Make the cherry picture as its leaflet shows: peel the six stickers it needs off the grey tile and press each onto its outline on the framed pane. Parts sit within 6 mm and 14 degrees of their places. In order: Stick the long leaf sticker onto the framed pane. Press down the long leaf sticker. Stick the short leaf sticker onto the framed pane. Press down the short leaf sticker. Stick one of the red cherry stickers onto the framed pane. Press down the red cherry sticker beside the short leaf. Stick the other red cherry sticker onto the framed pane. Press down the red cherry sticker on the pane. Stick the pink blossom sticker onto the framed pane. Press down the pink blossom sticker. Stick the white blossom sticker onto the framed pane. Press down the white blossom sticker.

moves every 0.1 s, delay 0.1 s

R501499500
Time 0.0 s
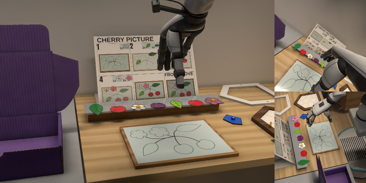C522 R529566458500600501479499598136t521485675i530648677m506649678r482650673l460647646e598481343

B496499500
R501500500 B486497500
B473495500
B460493500
B451491500
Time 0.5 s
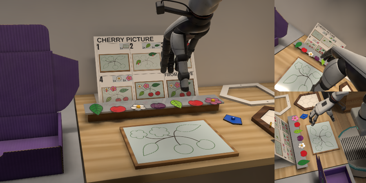C522 R532566451501600500479500598136t521485675i530648677m506649678r482650673l460647646e601481338

B443490500
B440489500
B440489500
B443490500
B450491499
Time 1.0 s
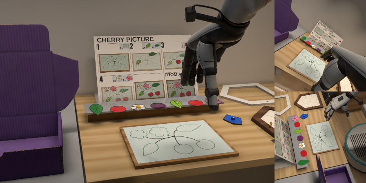C522 R544566422501600501479499598136t521485675i530648677m506649678r482650673l460647646e612481310

B460493499
B472495500
B484497500
hold
hold
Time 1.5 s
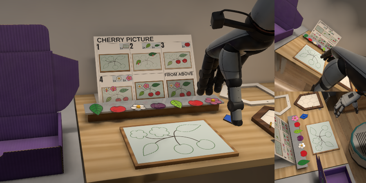C522 R551566406500600501479499598136t521484675i530648677m506649678r482650673l460647646e620481291

hold
hold
hold
hold
Ri501500500r500489502l500498501
Ri502500500m502500500r500447494l502472509
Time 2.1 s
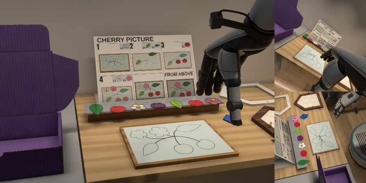C522 R551566407501600501479499598136t521484675i530648677m506649678r482650673l460647646e620481291

Ri503500500m503500500r502412457l508428497
Rr504425428l510412459
Rr502464436l506442434
Ri501500500r501493468l502480447
Rr501499493l500501476
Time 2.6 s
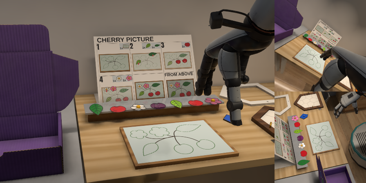C522 R551566407501600501479499598136t521484675i533648677m509649678r485557603l469553599e620481291

Rr501500497l501500496
R498500502500499502500t500505501i500492501m500494500r500501493l501501496
R493501507501498504500t500511501i500486501m500489500r500501494
R486502512502496508500t500512501i500486500m500488500
R480503517503494511500t500513500i500489500m500488500l500500499
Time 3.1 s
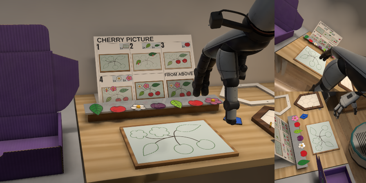C522 R548567409496600501477498597125t522492677i533637678m508641678r486557594l470555585e619480292

R477504520504495512500t500512500i500489500m500488500
R475505522505496513500t500513500i500487500m500488500
R475506522507497512500t500513500i500488500m500488500
R476507521508498512500t500512500i500488500m500488500
R477507519508499510500t500511500i500488500m500488500
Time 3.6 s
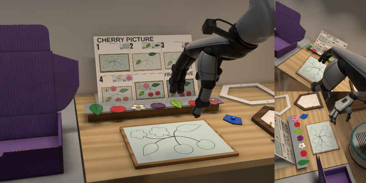C522 R533570420476597508470485594087t522512677i533618678m508622678r486557594l470555585e614480300

R480506517507500508500t500510500i500488500m500488500
R479506515507500507500t500510500i500488500m501488500
R478508517508502506500t500509500i500488500m501488500
R475509518509503506500t500509500i500488500m500488500
R473510518509503504500t500509500i500495500m500488500
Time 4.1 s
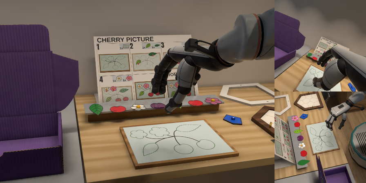C522 R520574431464591520473469591052t522527677i533599678m509603678r486557594l470555585e607480310

R474510517509504502500t500510500i500495500m500495500
R474510517509505501500t500509500m500495500
R473511517510506500500t500506499i500493499m500496499r500501498l501500498
R472512518510507499500t500501500i500499500m500497500r500500499l501500500
R471513519510507497500t500503499i500499499m500498499
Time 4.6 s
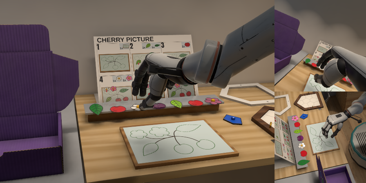C522 R506580442465586537480455587030t522540676i534590678m509592678r486557593l470555584e596483323

R470514519510508496500t501513497i499496499m500495498r500500497l500501498
R469515519510510495500t500501500i500501500m500501500r500500501l500500501
R469515519509511495500t500502500i500499500m500499500r499500500l500500499
R469516519508512494500t499493502i501504501m500503502r500500502l500500502
R470516518508512494500
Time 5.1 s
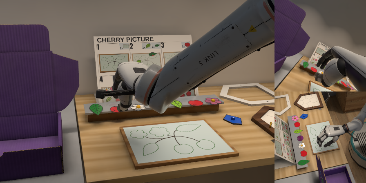C522 R490588454481581555491443581025t522544676i533590677m509590677r486557593l470555584e576494335

R471516517507512494500
R473515516506513495500m500501500
R474515515505512496500
R480512511504509498500
R487507507503506499500
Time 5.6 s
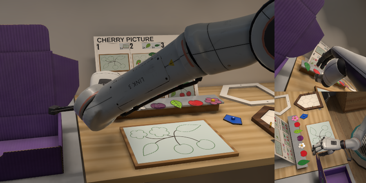C522 R476597464502576564503436576030t521541677i534592678m509592678r486557594l470556585e554515344

R494501503502503500500
R497500501
R499499500501500500500
hold
hold
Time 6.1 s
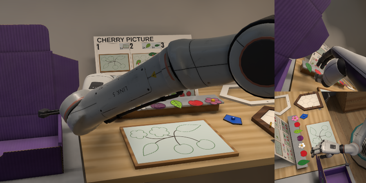C522 R474598466506575566506434575030t521541677i534592678m509592678r486557594l470556585e549523346

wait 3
R502498499
R503497499
hold
hold
R500501500
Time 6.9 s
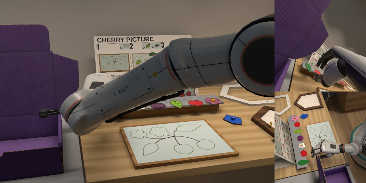C522 R474598466506575566506434575030t521541677i534592678m509592678r486557594l470556585e549523346

R498509506502500500500
R497518513504500500500
R496522518505500500500
R495518518505499501500
R496512516
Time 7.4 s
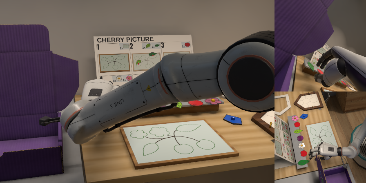C522 R473605471506572569506431572030t521541677i534592678m509592678r486557594l470556585e546531349

R498505513
R499500507
hold
hold
hold
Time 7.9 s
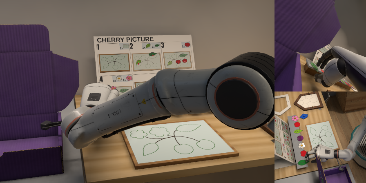C522 R471608477505571571506429570030t521541677i534592678m509592678r486557594l470556585e545539352

R499502506501500500500t500505500i500495500m500495500
R497505512
R497506511t500505500i500495500m500495500
R498502507t500504500i500495500m500494500
R499500504t500504500i500495500
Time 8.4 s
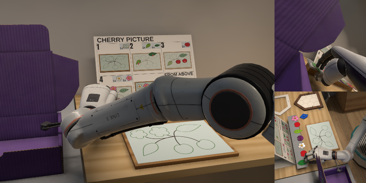C522 R470611480506570571506429570021t521545677i534587678m509588678r486557594l470556585e544544354

Rt500504500i500495500m500494500
Rt500504500i500494500m500500499
Rt500500499i500499500m500499499
Rt500505498i499498499m500496498r500500499l501500498
R502500499r500501497l501500497
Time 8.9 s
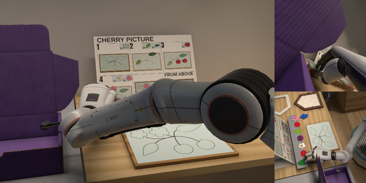C522 R469611482505570571506428570012t522549677i534581679m509584678r486557594l470556585e544546355

R502498498r500500496l500500496
R501497497r500501496
R501493497t500505499i500498499l500501498
R501491498500500500500t501506499i499497499m499496499r499501498l501501498
R501489499t501507499i499497499r499501498l501501498
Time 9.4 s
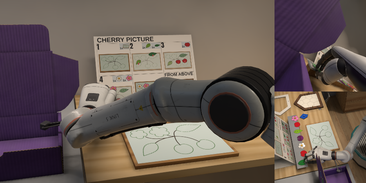C522 R469610481505570572506428569009t521551676i533581678m509582678r486558589l469556581e544545354

R501489501t501506499i499496499m499497499r500501497l500500498
R501486503t500506498i499495498m500496498l500500498
R502484505t500507498i499494499m500496499r500500498l500500498
R502482507t500507498i500495499m500496499r499500498
R503482508t500507498i500495499l501501498
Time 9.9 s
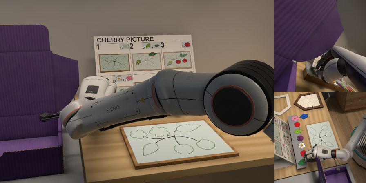C522 R469603482505570572505428569000t522556675i533578677m509578676r486559586l469557578e545542354

R506482503500498500500t501509497i499494498m500495498r500501498
R511483497500495500500t500509497i499494498m500495498r500501498
R519486495500491501500t501510497i499494498m500494498r500501498l500501499
R526491495500488500500t501511497i499493498r500501498l500501498
R532496497499486500500t501512496i498493497m499493497
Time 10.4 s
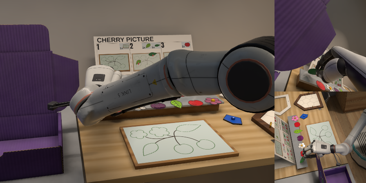C522 R473595483500569572500428569000t522558674i533576677m509577677r486559583l469558575e550530354

R535498497498484500500t501513495i498492497r500501498
R536498497498483500500t501515495i498491497m499492497l500500499
R535499497498483501500
R532500498498484501500
R531500499499485500500i498490497m500491496r499501499l501500499
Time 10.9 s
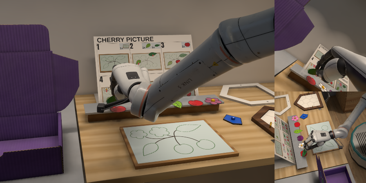C522 R489594481480570568479429567000t522559675i533576678m508576677r486560581l469559573e568510353

R530499499499485500500
R531500499498485501500
R531500499498485501500
R530500499499484501500
R532500499499483500500
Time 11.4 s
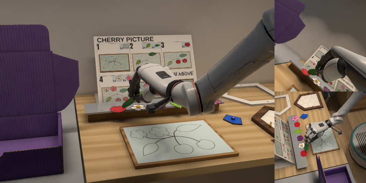C522 R504595480463572559461430560000t522558675i533575678m509576677r485561580l469559572e583504356

R534501500498483500500
R534501500498482501500
R535502500498481501500
R535503500499481501500
R535503500499482500500
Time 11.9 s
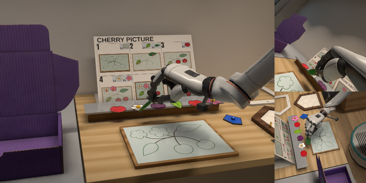C522 R521596479447573543443432546000t522558675i533575678m509576677r485561580l469559572e597505363

R535504500498481500500
R534504500498481501500
R535505500499481500500
R533506500499482500500
R531506500499483500500
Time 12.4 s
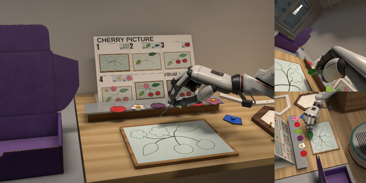C522 R541599478436574520430433523000t522558675i533575678m509576677r485561580l469559572e610519376

R526508500499486500500
R518509500499490501500
R511508499499493501500
R505504500
hold
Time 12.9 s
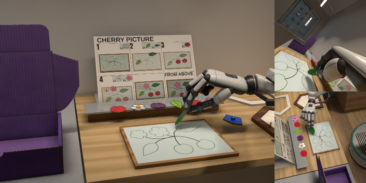C522 R551603477433574506427433511000t522558675i533575678m509576677r485561580l469559572e615530383

R500500499
hold
R500499499
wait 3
R499499499t500516494i498491496m499492496r500500499
hold
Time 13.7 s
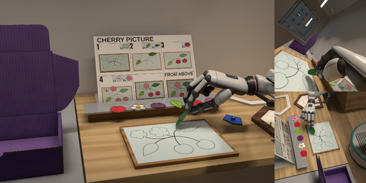C522 R551603477433574505427433511000t522558675i533575678m509576677r485561580l469559572e615531383

hold
hold
R501503497497501499500t500514495i499493497m499493497
R502507495495501499500t499510497i499495498m499495498
R506509495t499508497i499496498m499496498
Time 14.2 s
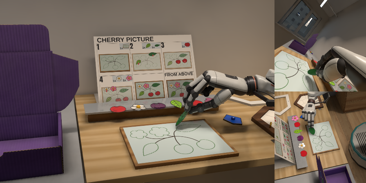C522 R551604476433574504426433512000t522558675i533575678m509576678r485561580l469559572e615531383

R510510496499500500500t499506498i499497499m500496498
R511511497t499505498m500497498
R510512497t499504499
R509513497t499504499m500498499
R507512497t499504499i499497499
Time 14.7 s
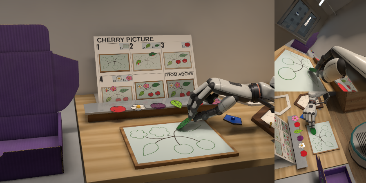C522 R555610475433575502426434514000t521556676i533576678m509576678r485561580l469559572e617533384

R504508498i500498499m500499499
hold
hold
Rr500500501l500500501
Rt500504499i499498500m500499500
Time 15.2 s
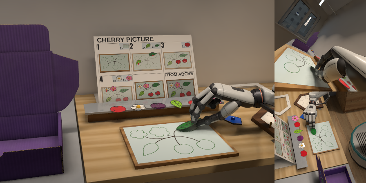C522 R557614474433575502426434515001t521555676i534576678m509577677r485561580l469559572e618535385

Rt500501500i500499500r500500499
Rt500499500i500501500m500501500r500500499l500500499
Rt500499500i500502500
Rt500499500i500503500m500503500
Rt500498500i500503500m500503500l501500500
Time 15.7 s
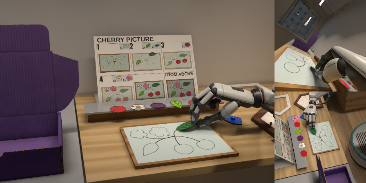C522 R557614474434575502426434515003t521553677i534577678m509578677r486561579l468559572e618535384

Rt500496500i500506500m500505500r500499502l501500502
Rm500504500r500496504l502497504
Rm500503500r500497508l501497507
Rr500499506l501499504
R502499499r500500504l501500503
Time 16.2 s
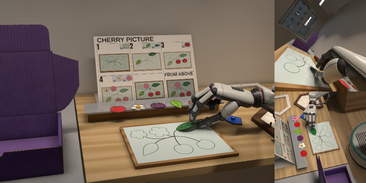C522 R557614474434575502426434515013t521549677i534584678m509584677r486557586l469556578e618535384

R513498497r500500503l501500502
R524496495r500500503l500500502
R521494496r500500503l500500502
R508494498r500500503l500500502
R489495499r500500503l501500502
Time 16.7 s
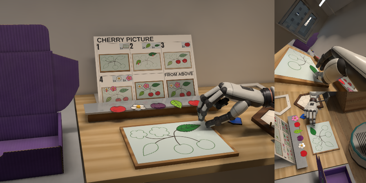C522 R565612473433575503426434515014t521549677i534584678m509584677r486557590l469556581e622533384

R474495501r500500503l501500502
R463498503l501500502
R462501503
R473504501l500499502
R488505500
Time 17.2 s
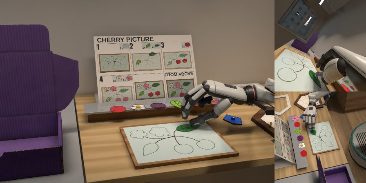C522 R549612474434575502426434514014t521549677i534584678m509584677r486557594l470556584e615533384

R500505500
R502504499
R502502499
R501501499
Rt500498500
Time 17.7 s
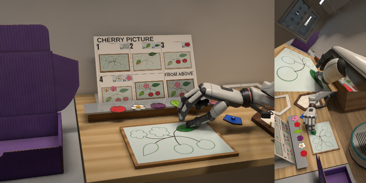C522 R548614474434575502426434514012t521551676i534584678m509584677r486557594l470555585e614535385

Rt500497500
R499499499t500494500i500503500m500503500
R496492499t500487501i500508500m500509500
R493485500500501500500t500485501i500508500
R495482503501505501500t500490500
R499484505502510501500t500499500
R501488506503514501500t500503500
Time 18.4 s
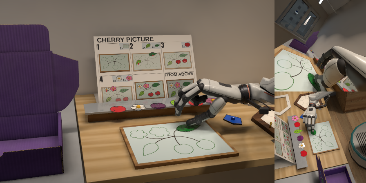C522 R546610475433574505427434517034t521537677i534592678m509592677r486557594l470555585e613531383

R501494507503515501500t500504500
R502499508503516501500
R502500508503516501500
R501499508504516501500
R501500508504516501500
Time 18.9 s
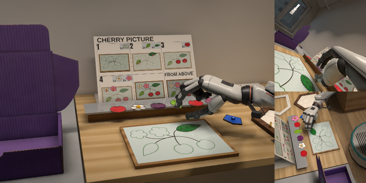C522 R547607481436572527436431533031t521540676i534592678m509593677r486557594l470555585e612519377

R501501509503516501500
R500502511503515501500
R499503515503514501500
R497505517502512501500
R497506516501507500500
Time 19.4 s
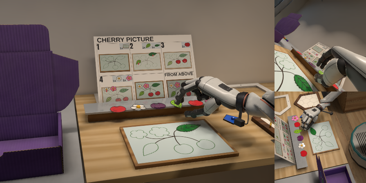C522 R547607489445568548449427545031t521541676i534592678m509593677r486557594l470555585e607515373

R497505514501503500500
R498502509
hold
hold
hold
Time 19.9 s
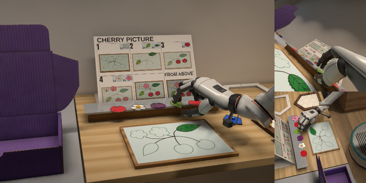C522 R546610495448567552452426548031t521541676i534592678m509593677r486557594l470555585e605518376

R500499500
hold
R500500500t500502500i500498500m500498500
R499502505t500504500i500495500m500496500
R498504510
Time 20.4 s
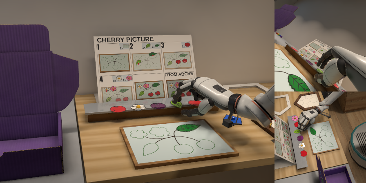C522 R546610495448567552452426548030t521541676i534592678m509592677r486557594l470555585e605519376

R498504510t500504500i500495500m500496500
R499502507t500504500i500495500m500496500
R500500504501501500500i500495500m500496500
Rt500504500i500495500m500496500
Rt500504500i500501500m500496500
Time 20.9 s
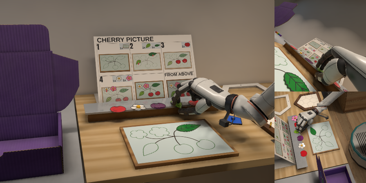C522 R545612500448567553452426548017t521547676i534584678m509586678r486557594l470555585e605523378

Ri500501500m500501500
Rt500504500
Rt500504500
R501498499t500504500
R502496498t500504500
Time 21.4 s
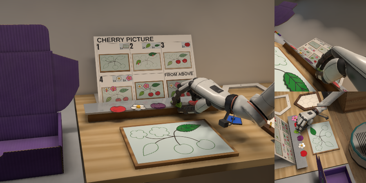C522 R545612500448567553453426548012t522553676i534584678m509586678r486557594l470555585e605523378

R502494498t500502499i499497499m500498499l501500499
R502493498t501510496i499493498m499495498r500500496l501501497
R501493498t501516494i498490497m499491497l501501496
R500492499i499491497m499492497r500500496l501501496
R499491501r500500496l501501496
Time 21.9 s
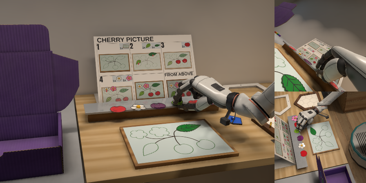C522 R545610499448567553453426547001t522560674i533581677m509584677r486557591l470556582e605521377

R498490502t501511496m500493497r500500496
R497489503r500501496l500501497
R496487502t501510496i498492497r500501496l500501497
R497484496t501510496r500501496l500501497
R496482488500502500500t501510496i498491497r499501496l500501497
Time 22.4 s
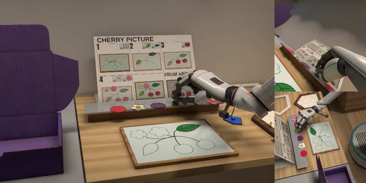C522 R544605501448567553453426548000t522563674i534580677m509581676r486558585l470557577e605519376

R490487475499505499500m499494497r499501496l500501497
R482494463499508499500
R477499455498511499500r500502498l500501498
R475503451498512498500
R476505452498511498500
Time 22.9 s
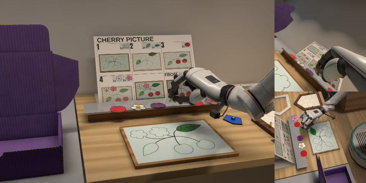C522 R537599486455568558458427554000t522563673i533579677m508581676r486559580l469559573e599505364

R476507452497511498500
R475506452497511498500
R475506453497511498500
R476507454498512498500
R476508453498512498500
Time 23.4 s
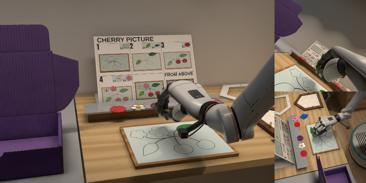C522 R525602461469571563470430564000t522563673i533579677m508581676r486560580l469560572e588496348

R478508455498511498500
R481508461498509498500
R486509471498507498500
R491509481498504499500t500510497r499501499
R496506491499502499500
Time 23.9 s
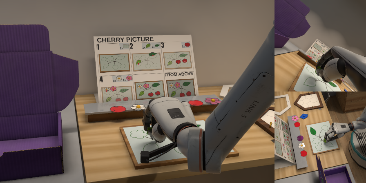C522 R514606440483574566481432571000t522563673i533579677m508581676r486560580l469560572e577494337

R499503497
hold
Ri498490496m500493497
hold
hold
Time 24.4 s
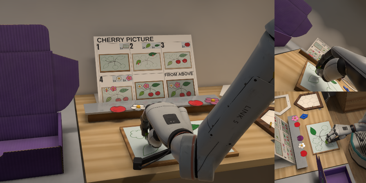C522 R513609438485574565482433572000t522563674i533579677m508581676r485561579l469560572e575495336

hold
hold
hold
R502499500
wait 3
R501503499499502504500t500506498i499493498m500495498
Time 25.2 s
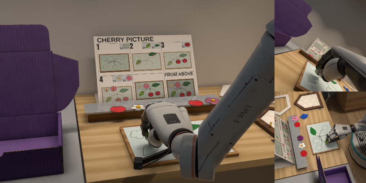C522 R513609438485574565482433572000t522562674i533579677m509581676r485561579l469560572e575495336

R501506498498504506500t499503499i499494498m500496498
R501506496499503505500t499501500i499495499m500497499
R501504496t499500500
R502504496i499497499m500498499
R501503497i500497499
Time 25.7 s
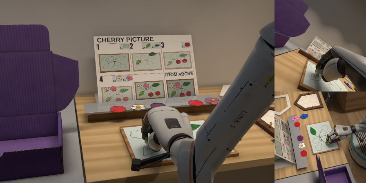C522 R513611437482574564489433574000t521560675i533578677m509581676r485561579l469560572e573497337

R501503497i500498499m500499500
R501504497
hold
Rt501502500m500499500
Ri500499500r500500501l501499501
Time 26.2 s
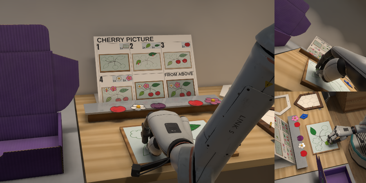C522 R513613436483574565489433574000t521559675i533578677m509581677r485561579l469560572e571498338

hold
hold
Rt500501500m500499500r500500499l500501500
Rt500499500i500500499m500501500l500501499
Rt500498500i500501500
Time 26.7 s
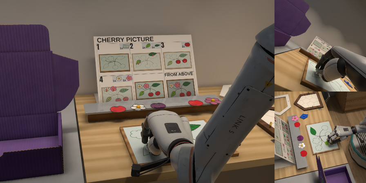C522 R513613436483574564489433574000t521558676i533578677m509581677r486561580l469559573e571498338

Rt500498500i500502500m500503500
Rt500497500i500503500m500503500
Rt500494500i500503500m500503500r500499502l501498503
Rt500494500i500503500m500501500r500496505
Ri500503501m500499501r500498508l501497508
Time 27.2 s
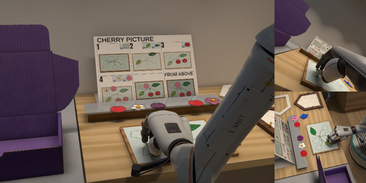C522 R513613436483574564489434574008t521554676i533581677m509585677r486560580l469559572e571498338

Rt500497501m500499501r500499505l501499505
R502499497r500500503
R504498486t501498501r500500503l500500502
R506497476l500500502
R505495480t501498500r500500503l500500502
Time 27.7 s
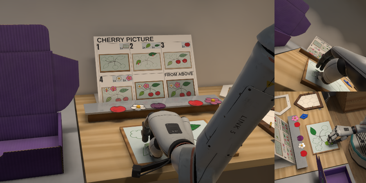C522 R514613433483575564489434574013t521550677i533584678m509584678r486557588l469557579e572497336

R503493492t500499500r500500503l501500502
R500493507r500500503l501500502
R500494519r500500503l501500502
R499498529l500499502
R500501531
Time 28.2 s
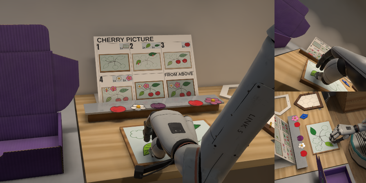C522 R515610432483574564489433574015t522548677i533584678m509584678r486558593l470557583e574495334

R500504522
R501504509
R501504500l501500500
R501504497
hold
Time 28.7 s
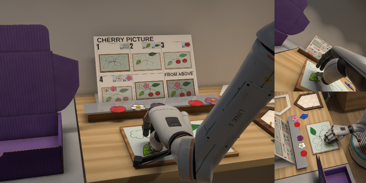C522 R514613441483575564489434574013t521549677i533584678m509584678r486557594l470556584e572498340

hold
hold
R500494504t500490501i500505500m500506500
R498486510t500485501i500508500m500508500
R491482518501500499500t500489500
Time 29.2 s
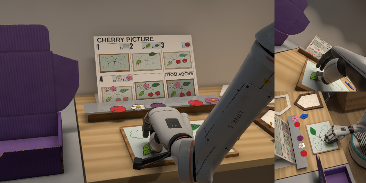C522 R514612442483574564489433574015t521549677i533585678m509585678r486557594l470556584e573498340

R483483526503499499500t500497500
R475489534504498499500t500502500
R471495540505497500500
R470499543506497500500
R471501542506498500500
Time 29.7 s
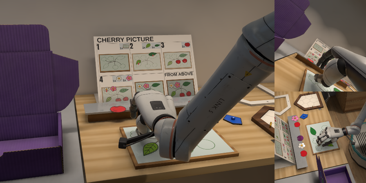C522 R503606458483572568486430570030t521540677i533592678m509592678r486557594l470556584e570503345

R475502538505498500500
R480504534504498500500
R487505527
R493505519
R498502509
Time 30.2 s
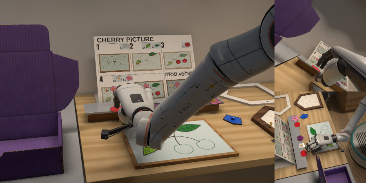C522 R491609478482568572482426565030t521541677i533592678m509592678r486557594l470556584e563517356

R500500503
R501499500
hold
hold
hold
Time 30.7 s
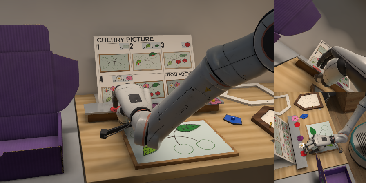C522 R490609481481567572483426565030t521541677i533592678m509592678r486557594l470556584e562520358

R500501505t500506500i500495500m500495500
R499503511
R499503512t500506500i500495500m500495500
R499501508t500506500i500495500m500494500
R500499503t500505500i500495500m500495500
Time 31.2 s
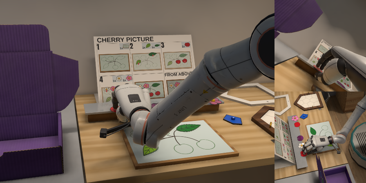C522 R489611485481567572483426565020t521546677i533587678m509587678r486557594l470556584e562523360

Rt500505500i500495500m500494500
Rt500505500i500495500m500499500
Rt500503500i500494500
Rt500505498i500498499m499496498
Rt500506497i499497498m499494497r500500498l500500498
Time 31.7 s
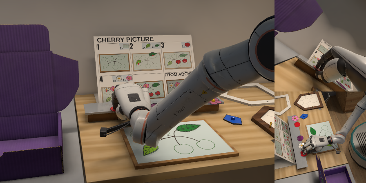C522 R489611486481567572483425564009t522552677i534581679m509584679r486557594l470556584e562523360

R501500499m500494498r500500496l500500497
R501499498t500505499i499496499m500494498r500500496l500501497
R501498497t501505499i499496499r500501496l501501497
R501497496t501506499m500495498r500501497l501501497
R501495498t501508498i499495498m500494498r500501497
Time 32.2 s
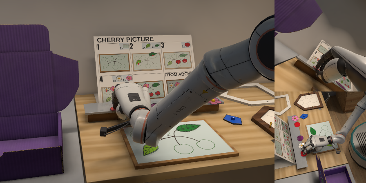C522 R489610485481566572483425564005t522555676i533581678m509582678r486558589l470557580e562523360

R501494499i499494498r500501497l500500498
R501492501t500508497i499494498m499494498l500500498
R501491502t500508497i499494498m499494498r500501497l500501498
R500489503t501509497i499494498l500501498
R500489503t501509497i499494498r499501498
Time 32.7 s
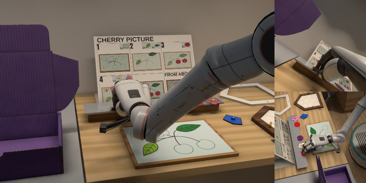C522 R489607486481567572483425564000t522558675i533578677m509578677r486559585l470557577e563521359

R503486498t501510497i499494498m500495497r499501498l500500499
R508482491t501511497i499493498m500494497l500500499
R519486480500499500500t501511496r500501498l501501498
R530494472499498500500t501512496i499492497m499493497
R538500467499498500500t501514495i498491496m499492496r500501498
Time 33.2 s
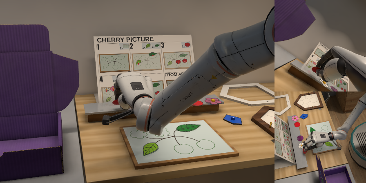C522 R492600482481567572482425564000t522560675i533578677m509578677r485560582l469558575e566514356

R540503466499498500500
R539506466498499500500i498491497m499491496r500501498l500500499
R539507466498499499500
R540507465498498499500
R541507466
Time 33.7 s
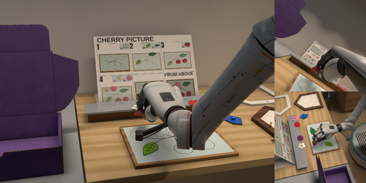C522 R512602464478568570480426565000t521560675i533577677m508577677r486561580l469559573e577501348

R540507466498499499500
R540508466498498499500
R537508467
R533508472498499500500
R525509478
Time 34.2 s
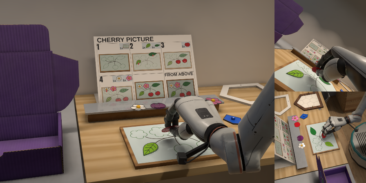C522 R533606445476569568478428566000t521560675i533577677m508577677r486561580l469559573e586493342

R517509486
R507507494
R503503498
hold
hold
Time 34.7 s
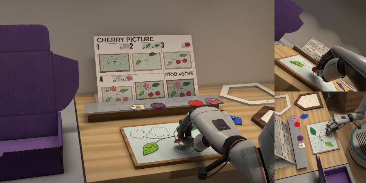C522 R540610439476570567477429566000t521560675i533577677m508577677r486561580l469559573e588493342

hold
R501503499500501500500t500510496i499493497m500494497l500501499
R501507499500502500500t500507498i499495498m500496498
R501507498t500505498
R501504497t500504499i499496499m500497499
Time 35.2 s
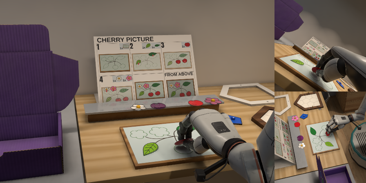C522 R541612438477571567478429567000t521559675i533577677m508577677r486561580l468560572e587494343

R501501497t500503499m500498499
hold
Rt500503499i500497499
Ri500498499m500498499
Rt500502499m500499499
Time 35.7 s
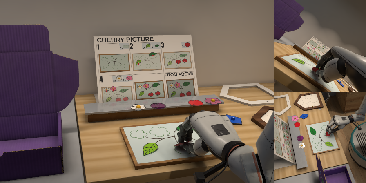C522 R541613438477570567478429567000t521558676i533576678m509578677r486561580l468560572e586494344

Rt500501500i500499500m500499500
Rt500499500i499500500m500501500
Rt500499500i500501500m500501500
Rt500498500i500502500m500502500
Rt500498500i500503500m500503500
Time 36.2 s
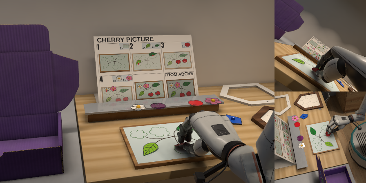C522 R541613438477571567478429567001t521556676i533577678m509579678r486561580l468560572e586494344

Rt500496500i500505500m500504500
Rt500495500i500505500m500504500r500497504l501497504
Rr500498505l502495505
Rt501497500r500497510l501498505
R502499498t501498500l500499504
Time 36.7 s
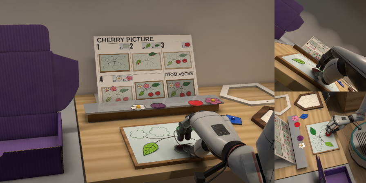C522 R541613438477571567478429567012t521550676i533583678m509584678r486559584l470556576e586494344

R505498487t500499501i501501500r500500505l500500503
R509497477t500499501r500500503
R507495481r500500503l501500502
R504494491l501500502
R500493504r500499502l501500502
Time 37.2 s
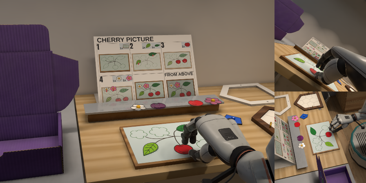C522 R543612430477570567478429567014t521549677i534584678m509584678r486558593l470556581e587492340

R497494514l500500503
R496498521
R496502523l500500502
R498505516
R499505506
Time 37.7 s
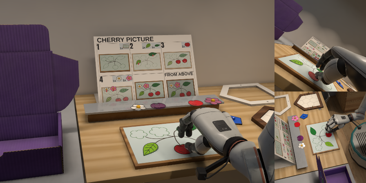C522 R541611440477571567478429567015t521549677i534585678m509584678r486557594l469556584e588493343

R501505500
R502504498
hold
hold
R501501499t499496500
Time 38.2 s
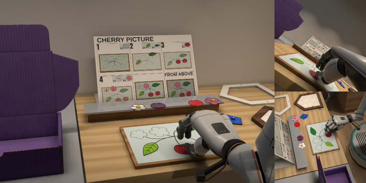C522 R541613440477570567478429567011t522552676i534585678m509584678r486557594l470556584e587495345

Rt499495501
R500499500t499491501i500503500m500503500
R499493503t499484501i500508500m500508500
R500487508t499483501
R506483518500501500500t500486501
R513483528501501500500t500495500
R518488536501501501500t501504500
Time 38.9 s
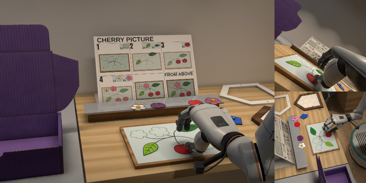C522 R542609444478570567479429567035t521535677i534592678m509592678r486557594l470556584e589493344

R522494541501501501500t500506500
R522497542502501500500t500506500
R522498543502502500500t500503500
R522499543502502501500
R523499543502502501500
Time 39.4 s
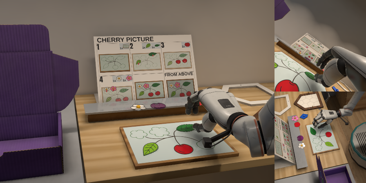C522 R552606467479569569480428566031t521540677i534592678m509592678r486557594l470556584e595497352

R522500544502502500500
R520501542502502500500
R516502540
R511503536502501501500
R504504527
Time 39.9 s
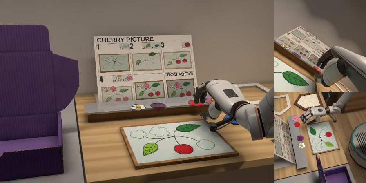C522 R563607491481568571482427565030t521541677i534592678m509592678r486557594l470556584e599505364

R500505517
R499502508
R499500502
hold
R500499499
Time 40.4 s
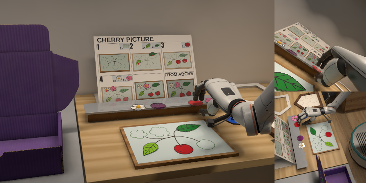C522 R564609500481567572482426565030t521541677i534592678m509592678r486557594l470556584e599511369

hold
hold
R499502505t500503500i500498500m500498500
R497504511t500505500i500496500m500495500
R497504511
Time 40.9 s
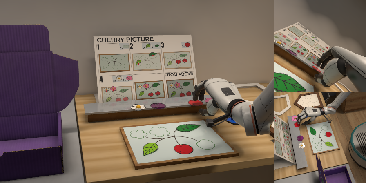C522 R564610500481567572483426564030t521541677i534592678m509592678r486557594l470556584e599512370

R499502508t500505500i500496500m500495500
R500500503t500504500i500496500m500495500
Rt500504500i500496500m500495500
Rt500504500i500496500m500499500
Rt500504500i500496500m500501500
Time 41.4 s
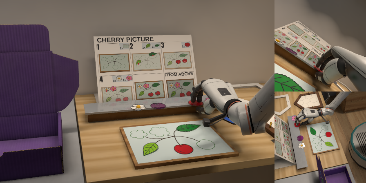C522 R563611504481567572482426564015t522548677i534586678m509584678r486557594l470556584e599514372

Rt500504500i500496500
Rt500505500i500495500
R501498499t499500500i499500500m500499500
R501497498t500507497i499497498m500495498r500501498l501500499
R501496498t501514495i498493497m500492497r500500496l501501496
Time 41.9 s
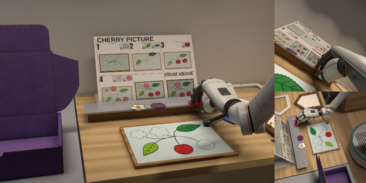C522 R563611504481567572483425564010t522553677i534582679m509585678r486557594l470556584e599514372

R501495498t502520493i498490497m499490496r500500496
R501494498i498491497r500500496l501501496
R501496498t501513495i498490497r500500496l501501497
R500494500i498489496m500492496r500500496l500501497
R500492502m500493497r500501496l500501497
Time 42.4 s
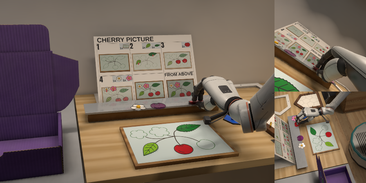C522 R563609504481566572483425564000t522560674i533580677m508581677r486557588l470557579e599513371

R499490503m500493497r499501496l500501497
R499489503r499501496l500501497
R500486497
R502483488500498499500r500501497l500501497
R501486473500493499500
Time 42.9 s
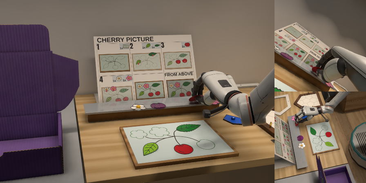C522 R562603504481567572482426564000t521562674i533579677m509580677r486558582l469559574e600508367

R501494461499489500500t501510497m499493497r500502498
R501502453498486500500
R500505450498484500500
R499507449498483500500m500492496r499502499
R499508449498483500500
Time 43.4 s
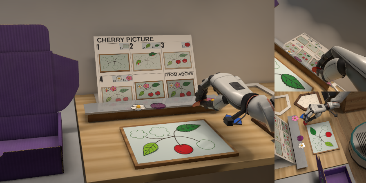C522 R562602484468568566469427560000t521562674i533579677m508580677r486560580l469559572e605501360

R499509449498483500500
R499509450498483500500
R499509453498484500500
R499509457498486500500
R499509468498489500500
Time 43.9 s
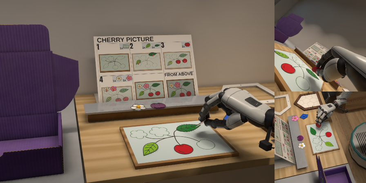C522 R561606456452570553452428550000t521562674i533579677m509580677r485561579l469560572e612497355

R500509480498492500500
R500507490
hold
R500500499
hold
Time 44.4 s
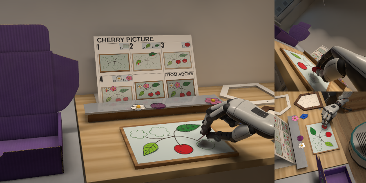C522 R560610446446571546446429546000t521562674i533579677m509580677r485561579l469560572e614497356

hold
hold
R501504499499502501500t501505499i499493498m500494498
R502508498498505502500t500502499i499495498m500496498
R502508497498504502500t500501500i500496499
R502504497t500501500i499496498m499497498
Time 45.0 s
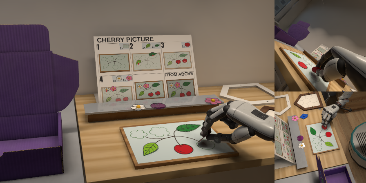C522 R561612446447571546449430549000t521561675i533578677m509579677r485561579l469560572e614498357

R502502498t500501500i500497499
Rm500499500
Ri500499500
hold
Rt501501500m500499500
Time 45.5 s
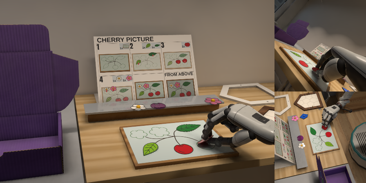C522 R561614446447571547450429550000t521558675i533577677m509579677r485561579l469560572e614499358

Rt500501500i500499500m500499500
Rt500499500i500500499m500501500
Rt500499500i500501500
Rt500498500i500502500m500503500
Rt500497500i500503500m500503500
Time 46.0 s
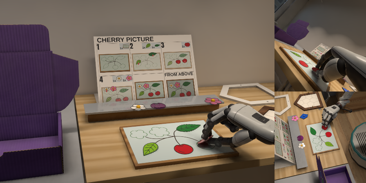C522 R561614446447571546450430550001t521557676i533578677m509580677r485561579l469560572e614499358

Rt500495500i500503500r500499502l500499502
Rt500495500i500503500
R502499498t500496501i500503501m500501501r500497508l501497507
R510498490t500497501m500501501r500498506l501498504
R518497483i500502501m500501501l501498507
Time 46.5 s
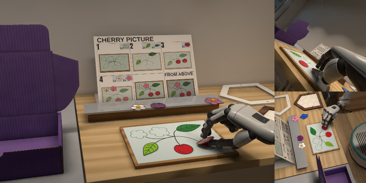C522 R561614445447571546450430550010t521551676i533582677m509583677r486559583l469558575e614499358

R515494486t501498500r500500503l501499506
R507493494r500500503
R497493504r500500503
R490494511r500500503l501500502
R485498516r500500503
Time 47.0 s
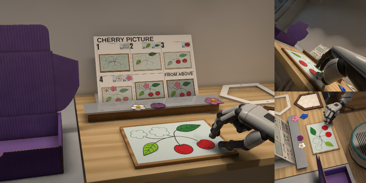C522 R566611441447571547450429550014t521549676i533584678m509584678r486558590l469556583e617496354

R484502516
R489504511r500499502
R496504505
R501505500
R502505498
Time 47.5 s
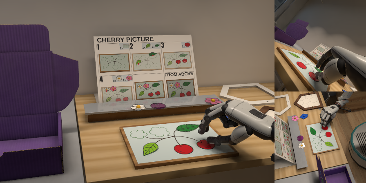C522 R560613448447571546450430550014t521549676i533584678m509584678r486557593l470555585e613499358

hold
R501501498
Rt499497501
hold
R500499500t499492502i500503500m500504500
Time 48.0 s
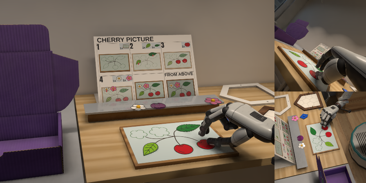C522 R560614448447571547450429550011t522552676i533584678m509584678r486557594l470556585e613500359

R497493502t499485502i500508500m500508500
R495486506500501500500t499483501m500508500
R501483514501506500500t499485501
R509484521501511500500t500496500
R513489526501515499500t501504500
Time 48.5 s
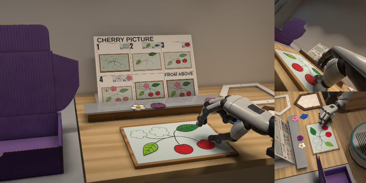C522 R560609453450571550453429553036t520534677i533592678m509592678r486557594l470556585e612497356

R514494529502517499500t501506499
R514497530502518500500
R515498531502518500500t500502500
R515499531502518499500t500501500
R515499531502519499500
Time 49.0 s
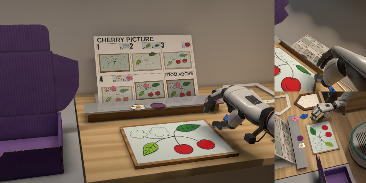C522 R569606470468570564471428563031t521540677i533592678m509592678r486557594l470556585e608497356

R514499531502519499500
R514500532502518499500
R514501534503518499500
R514501534502518499500
R511502534502517499500
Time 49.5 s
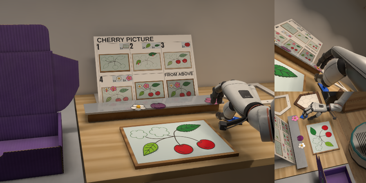C522 R577607489491568573493427568030t521541677i533592678m509592678r486557594l470556585e602502361

R508504533502514499500
R503506527501509499500
R499504518501504499500
R499502509
R500500503
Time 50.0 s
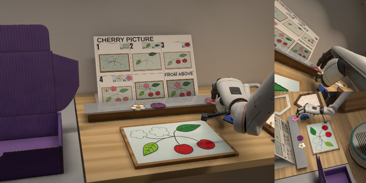C522 R580610504504567574503426567030t521541677i533592678m509592678r486557594l470556585e597511368

hold
hold
hold
R499502505504500500500t500505500i500496500m500495500
R498504510507500500500
R498505509506501499500t500505500i500495500m500494500
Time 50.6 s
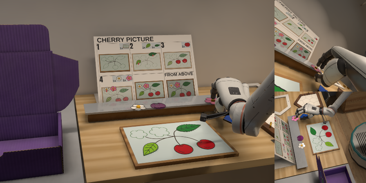C522 R580609505504565576503424565029t521541677i533591678m509592678r486557594l470556585e596513370

R498502507505501500500t500504500i500495500m500494500
R499500503503500500500t500504500i500495500m500495500
Rt500504500i500495500m500494500
Rt500504500i500495500m500494500
R500500499t500504500i500495500m500494500
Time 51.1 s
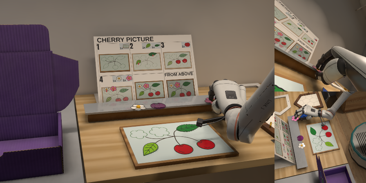C522 R579611509505560580503420559013t522549677i533583678m509582678r486557594l470556585e595518374

Rt500502500i500495500m500494500
Ri500499499m500498499
R501499499t500509497i499496498m500495497r500500498l500500498
R501498498t501518494i498493497m499492495r500500496l501500496
R500496497t502522492i498489496m499489494r500500496
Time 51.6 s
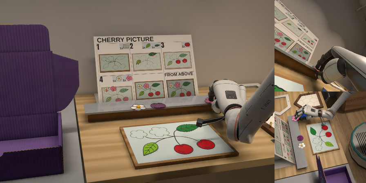C522 R579611509505559580503419559008t522550677i534580678m509579679r486557593l470556585e595518374

R500497497r500500496l501501496
R501497498r500500496l501501496
R501495499m499489495r500501496
R501493500t501514495r500501496l500501497
R501491501r500501496l500501497
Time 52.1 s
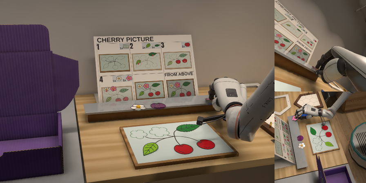C522 R579608508505559581503419559000t522558674i534578677m509578678r486557586l470557578e595517373

R501489503
R500487503r500501497l500501497
R498485498
R493483490r499502498l500501497
R481486480499500500500
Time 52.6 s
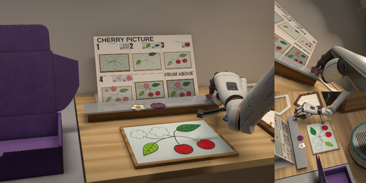C522 R579603509505560580503420560000t522559674i534577677m509576677r486558582l469558574e596514370

R469492472497500500500
R462497468497500500500r500502498
R460500468497500500500
R458502467497500501500
R459502467497500501500
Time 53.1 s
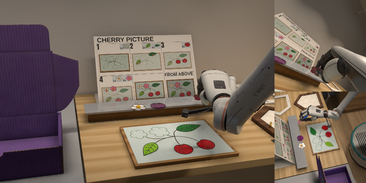C522 R562599495504563578503422562000t522559674i534577677m509576677r486561579l469559572e588506361

R459504467496499500500
R459505467496499500500
R459507467497500500500
R460508467497500500500
R463508470496500500500
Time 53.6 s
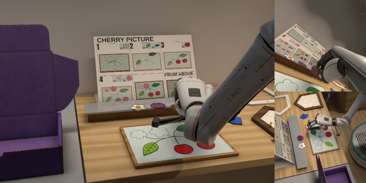C522 R539602477503567575504425566000t522559674i534577677m509576677r486561579l469559572e578503352

R465509472497499501500
R475510480498499501500
R485510487498500500500
R494505494
hold
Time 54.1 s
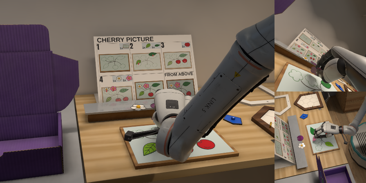C522 R524607464503570572504428570000t522559674i534577677m509576677r486561579l469559572e569505348

R501500500
hold
hold
hold
R502502500500498500500t501507498i498493498m500493496l500501500
R502506500500497499500t500504499i499495498m500494497
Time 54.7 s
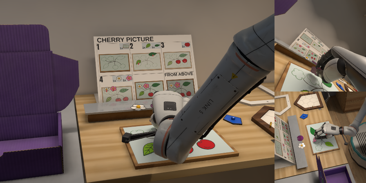C522 R523608464503570571504429570000t522559674i534577677m509576677r486561579l469559572e569505348

R502506499t500502500i499496499m500495498
R501503497t500501500
R501502496i499497499m499497498
R501502496
R501502496m500497499
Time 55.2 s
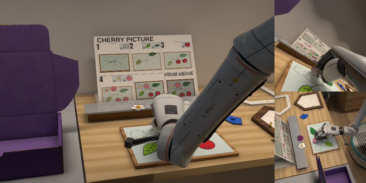C522 R523611463502570571501429570000t521557675i533577677m509575677r486561579l468560572e569506349

R501502497i500498500
R501502498t500502500m500498500
R501500499r500500501l501499501
Rt500504499
Rm500497499
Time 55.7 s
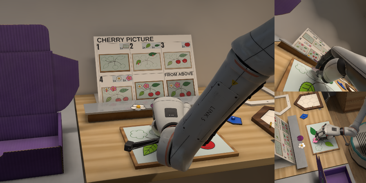C522 R523612462502570571501429570000t521555676i533576678m509575678r486561579l469560572e568507349

Rt500503499m500498499
Rt500501500i500499500m500499500
Rt500499500i500501500m500501500
Rt500498500i500502500m500502500
Rt500498500i500503500m500503500
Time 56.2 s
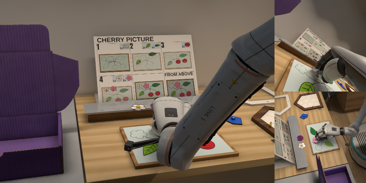C522 R523612462502570571501429570001t521554676i533577678m509576678r486561580l469559573e568507349

Rt500497500i500503500m500503500
Rt500495500i500505500m500507500r500499502l500499502
Rt500497500i500505500r500500505l501496504
Rt500498500r500499506l501498507
Rr500499504l501499504
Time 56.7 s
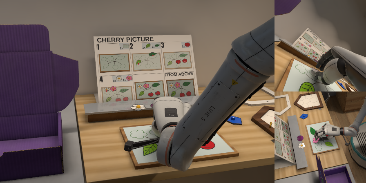C522 R523612462502570571501429570013t521550676i533583678m509584678r486560584l469556576e568507349

R501499497r500496506l501500503
R500498486r500497505l500500502
R499496476t500499501r500498505l500500502
R499495479r500500503l500500502
R501496491r500500503l501500502
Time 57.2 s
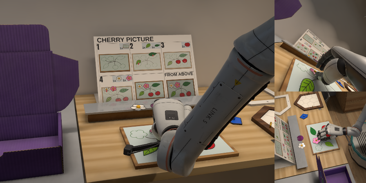C522 R522611455501570572501428570015t521548677i533584678m509584678r486556592l469556581e568504345

R502496503l501500502
R502495512l501500503
R503498518
R504502519
R503504513
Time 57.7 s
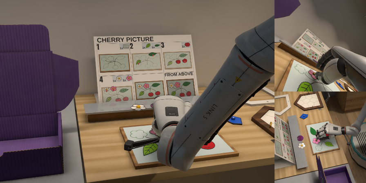C522 R523611461502570571501429570015t521548677i533584678m509584678r486557594l470556584e569505347

R502505505
R501505499
R501504497
hold
hold
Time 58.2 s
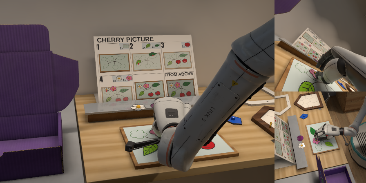C522 R524613463502570571501429570011t521552676i533584678m509584678r486557594l470556584e568507349

Rt500496500
Rt500495500
R501499500t501492501i500503500m500502500
R501493503t501485501i500508500m500508500
R500486508t501483501
R493482513501500500500t500486501
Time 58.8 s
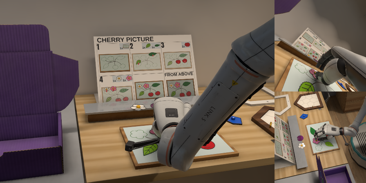C522 R523612463502570571501429570019t521547676i533587678m509587678r486557594l470556584e568507349

R483482517502501500500t500497500
R475489521503502500500t500504500
R471497526503501500500t500506500
R473503529503501501500
R480505527503501501500
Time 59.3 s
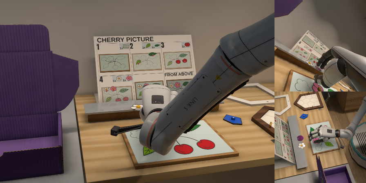C522 R513606474504568573502427568032t522538677i533592678m509592678r486557594l470556585e565512352

R488505521
R495504514
R499502508
hold
hold
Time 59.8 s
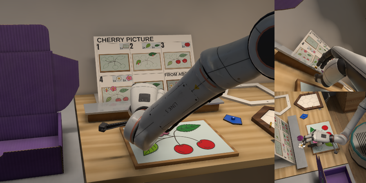C522 R507609485504566575503425566031t522540677i533592678m509592678r486557594l470556585e560522358

hold
hold
R499501505504500500500t500502500i500498500m500497500
R498504509507500500500t500505500i500496500m500495500
R498506509507500500500i500496500m500495500
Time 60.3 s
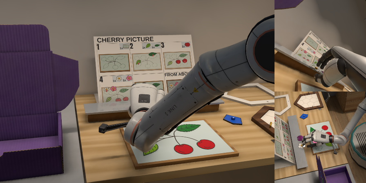C522 R506610487504563578503422563027t522542677i533590678m509590678r486557594l470556585e559526360

R499503507506500500500t499505500i500496500m500495500
Rt499504500i500496500m500495500
Rt500504500i500496500m500495500
R501498499t500505500i500495500m500500499
Rt500505500i500495500m500502500
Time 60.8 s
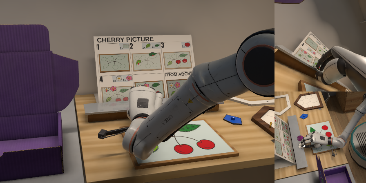C522 R506611489504559581503419558014t521548677i533585678m509583678r486557594l470556585e558529361

Rt500505500i500495500
Rt500505500i500494500
R501498499t500501500i500498500m500499500
R501497498t501507497i499496498m500496498r500501498l500500499
R501496498t501515494i498493496m500492496r500500496l500500496
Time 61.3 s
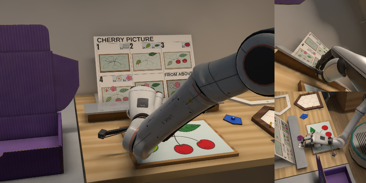C522 R505611489504558581503419558009t521553677i534581679m509585678r486557594l470556584e558529361

R501495498t502520493i498490496m499491496r500500496l501500496
R501495498t501513496i498491497m500495499r500500496l501501496
R501495499t501507497i498492497m500497499r500500496l501501496
R501493500500500500500t501506498r500500496
R501492502t501507498m499496499r499501496l500501497
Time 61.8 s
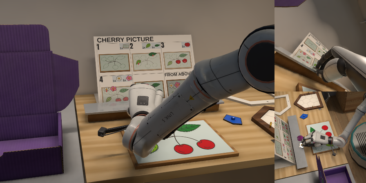C522 R505608489504558581503419558000t521560674i533579678m509581676r486557588l470557578e558528360

R502491503i499493498r499501496l500501497
R502489503i499494499r500501496l500501497
R502485497500499500500m500496498r500501496l500501497
R502483490499498500500t502508497i499494498m500495498l500501497
R503486477497494500500r499502498
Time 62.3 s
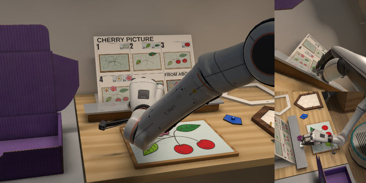C522 R506603489503558581502419558000t521560675i533578678m508580677r486558582l469558574e560525360

R504493466495489500500t502509497i499493498m500495498l500501499
R505501459494486500500t501509497r499502499
R505507459493485500500t501511496i499493497m500494497r500502499
R504512461493486500500t502514496i498492497m499493497
R504513465493487500500t502515495
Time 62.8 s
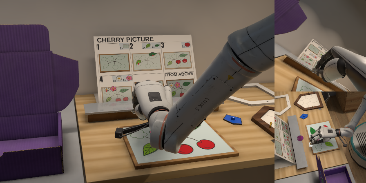C522 R506603469486566574488425565000t521560675i534577678m509579677r486560580l469560572e568508351

R503514475495491500500i498491497m499492497
R503512485497494500500i498489496m500491496
R501508493498497500500
R502503498t502513495i498491496m500492496
Rt501509497i499493497m500494497
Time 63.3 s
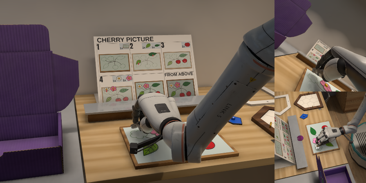C522 R506609459478570568480429567000t521561675i533577678m509579677r486561580l469560572e572504349

Ri499493498
hold
hold
R501501498499499503500t501508498i498494498m499495498
R502503497498499506500t501505498i499496498m499496498
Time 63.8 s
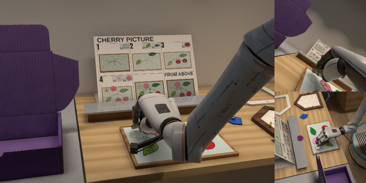C522 R507609459478570567480429567000t522560675i534577678m509579677r486561580l469560572e572504349

R502505495498499505500t501504499m499497499
R502505495t501503499i499497499m500498499
R502503496t500502499
Ri499498500l501499501
Rt500502499i500498499r500500501
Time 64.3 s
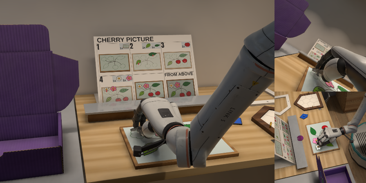C522 R507612457473570566483429569000t521559676i533577678m509579677r486561580l469560572e572505350

R501499500t500502500m500499499r500500502l501499502
Rt500501500
Rt500501500i499500500m500499500r500500499l500501500
Rt500500499m500501500l500501499
Rt500499499i500502500
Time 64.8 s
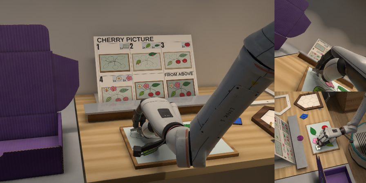C522 R507612457473571566483430569000t521558676i533578678m509579677r486560581l469559574e572505350

Rt500498500i500502500m500503500
Rt500497500i500503500m500503500
Rt500495500i500506500m500504500r500499502l500499501
Rt500495500r500500505l500500504
Rt500495501m500501501r500498505l501497507
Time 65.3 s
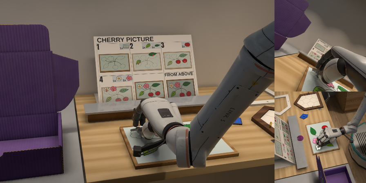C522 R507612457473571566483430569008t521553675i533582678m509584677r486560581l469559574e572505350

Rr500496506l501498504
R502499497t500498501r500496506l501497505
R505498486l501498504
R507497477r500500503
R506495480r500500502l501500503
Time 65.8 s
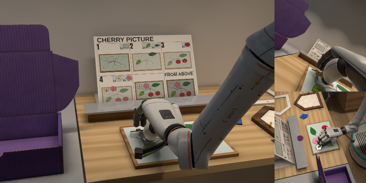C522 R508612453473570566483429569014t521549677i533585678m509584678r486556590l470555582e572504349

R503495491r500501502
R501496503r500501502
R500496512l500500501
R499498518r499501501
R498501519
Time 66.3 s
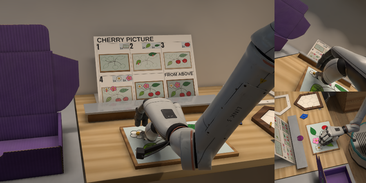C522 R508610454473570566483429569014t521549677i533585678m509584678r486557593l470555585e573502347

R499504512
R500504505
R502504499
R502504497
hold
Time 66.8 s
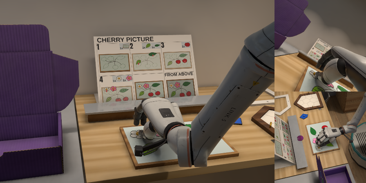C522 R508613458473571565483430569013t521550676i533585678m509584678r486557593l470555585e572505350

R501501499t500499500
Rt500498500
Rt500497501
R501498500t500493501i500502500m500503500
R500492504t500485501i500508500m500509500
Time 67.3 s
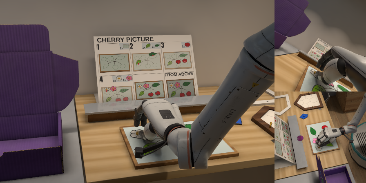C522 R508613458473571566483430569012t521551676i533585678m509584678r486557593l470555585e572505350

R499484507t501477500i500513500m500514500
R501472504t501473499i500517500m500517500
R507462500500498500500t500483500i500518500m500517500
R523463498499494498500t499493500
R538469497497491496500
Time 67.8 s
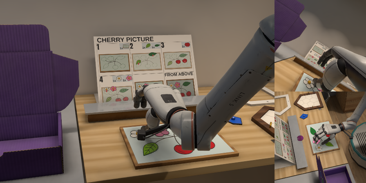C522 R509601459472571565481430568063t522522676i533606678m509606678r486557593l470555585e577499346

R546476497496489496500t500502500
R546481496496489496500
R546485497496489496500
R544486497496489497500
R541488497496490497500
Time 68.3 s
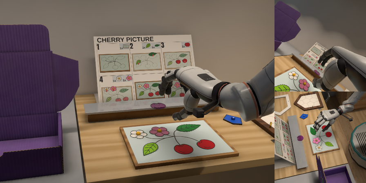C522 R533590458467577554462436567065t521523676i533610678m509609678r486557593l470555585e597488337

R540487497497491496500
R536489497497492496500
R528493497497493498500
R517496498497496499500
R507497499498498499500
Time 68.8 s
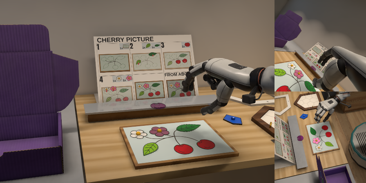C522 R551585456464581545449442563065t521523676i533610678m509609678r486557593l470555585e607485332

hold
R501499499
hold
hold
hold
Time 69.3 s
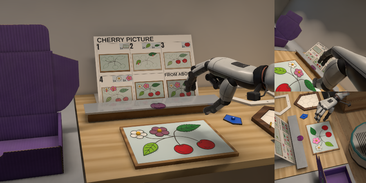C522 R552585456464582544447443563065t521523676i533610678m509609678r486557593l470555585e608484331

hold
hold
hold
hold
hold
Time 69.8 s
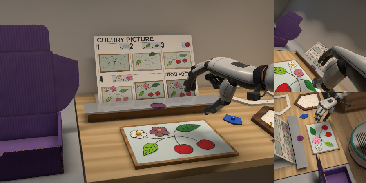C522 R552585456464582544447443563065t521523676i533610678m509609678r486557593l470555585e608484331

done
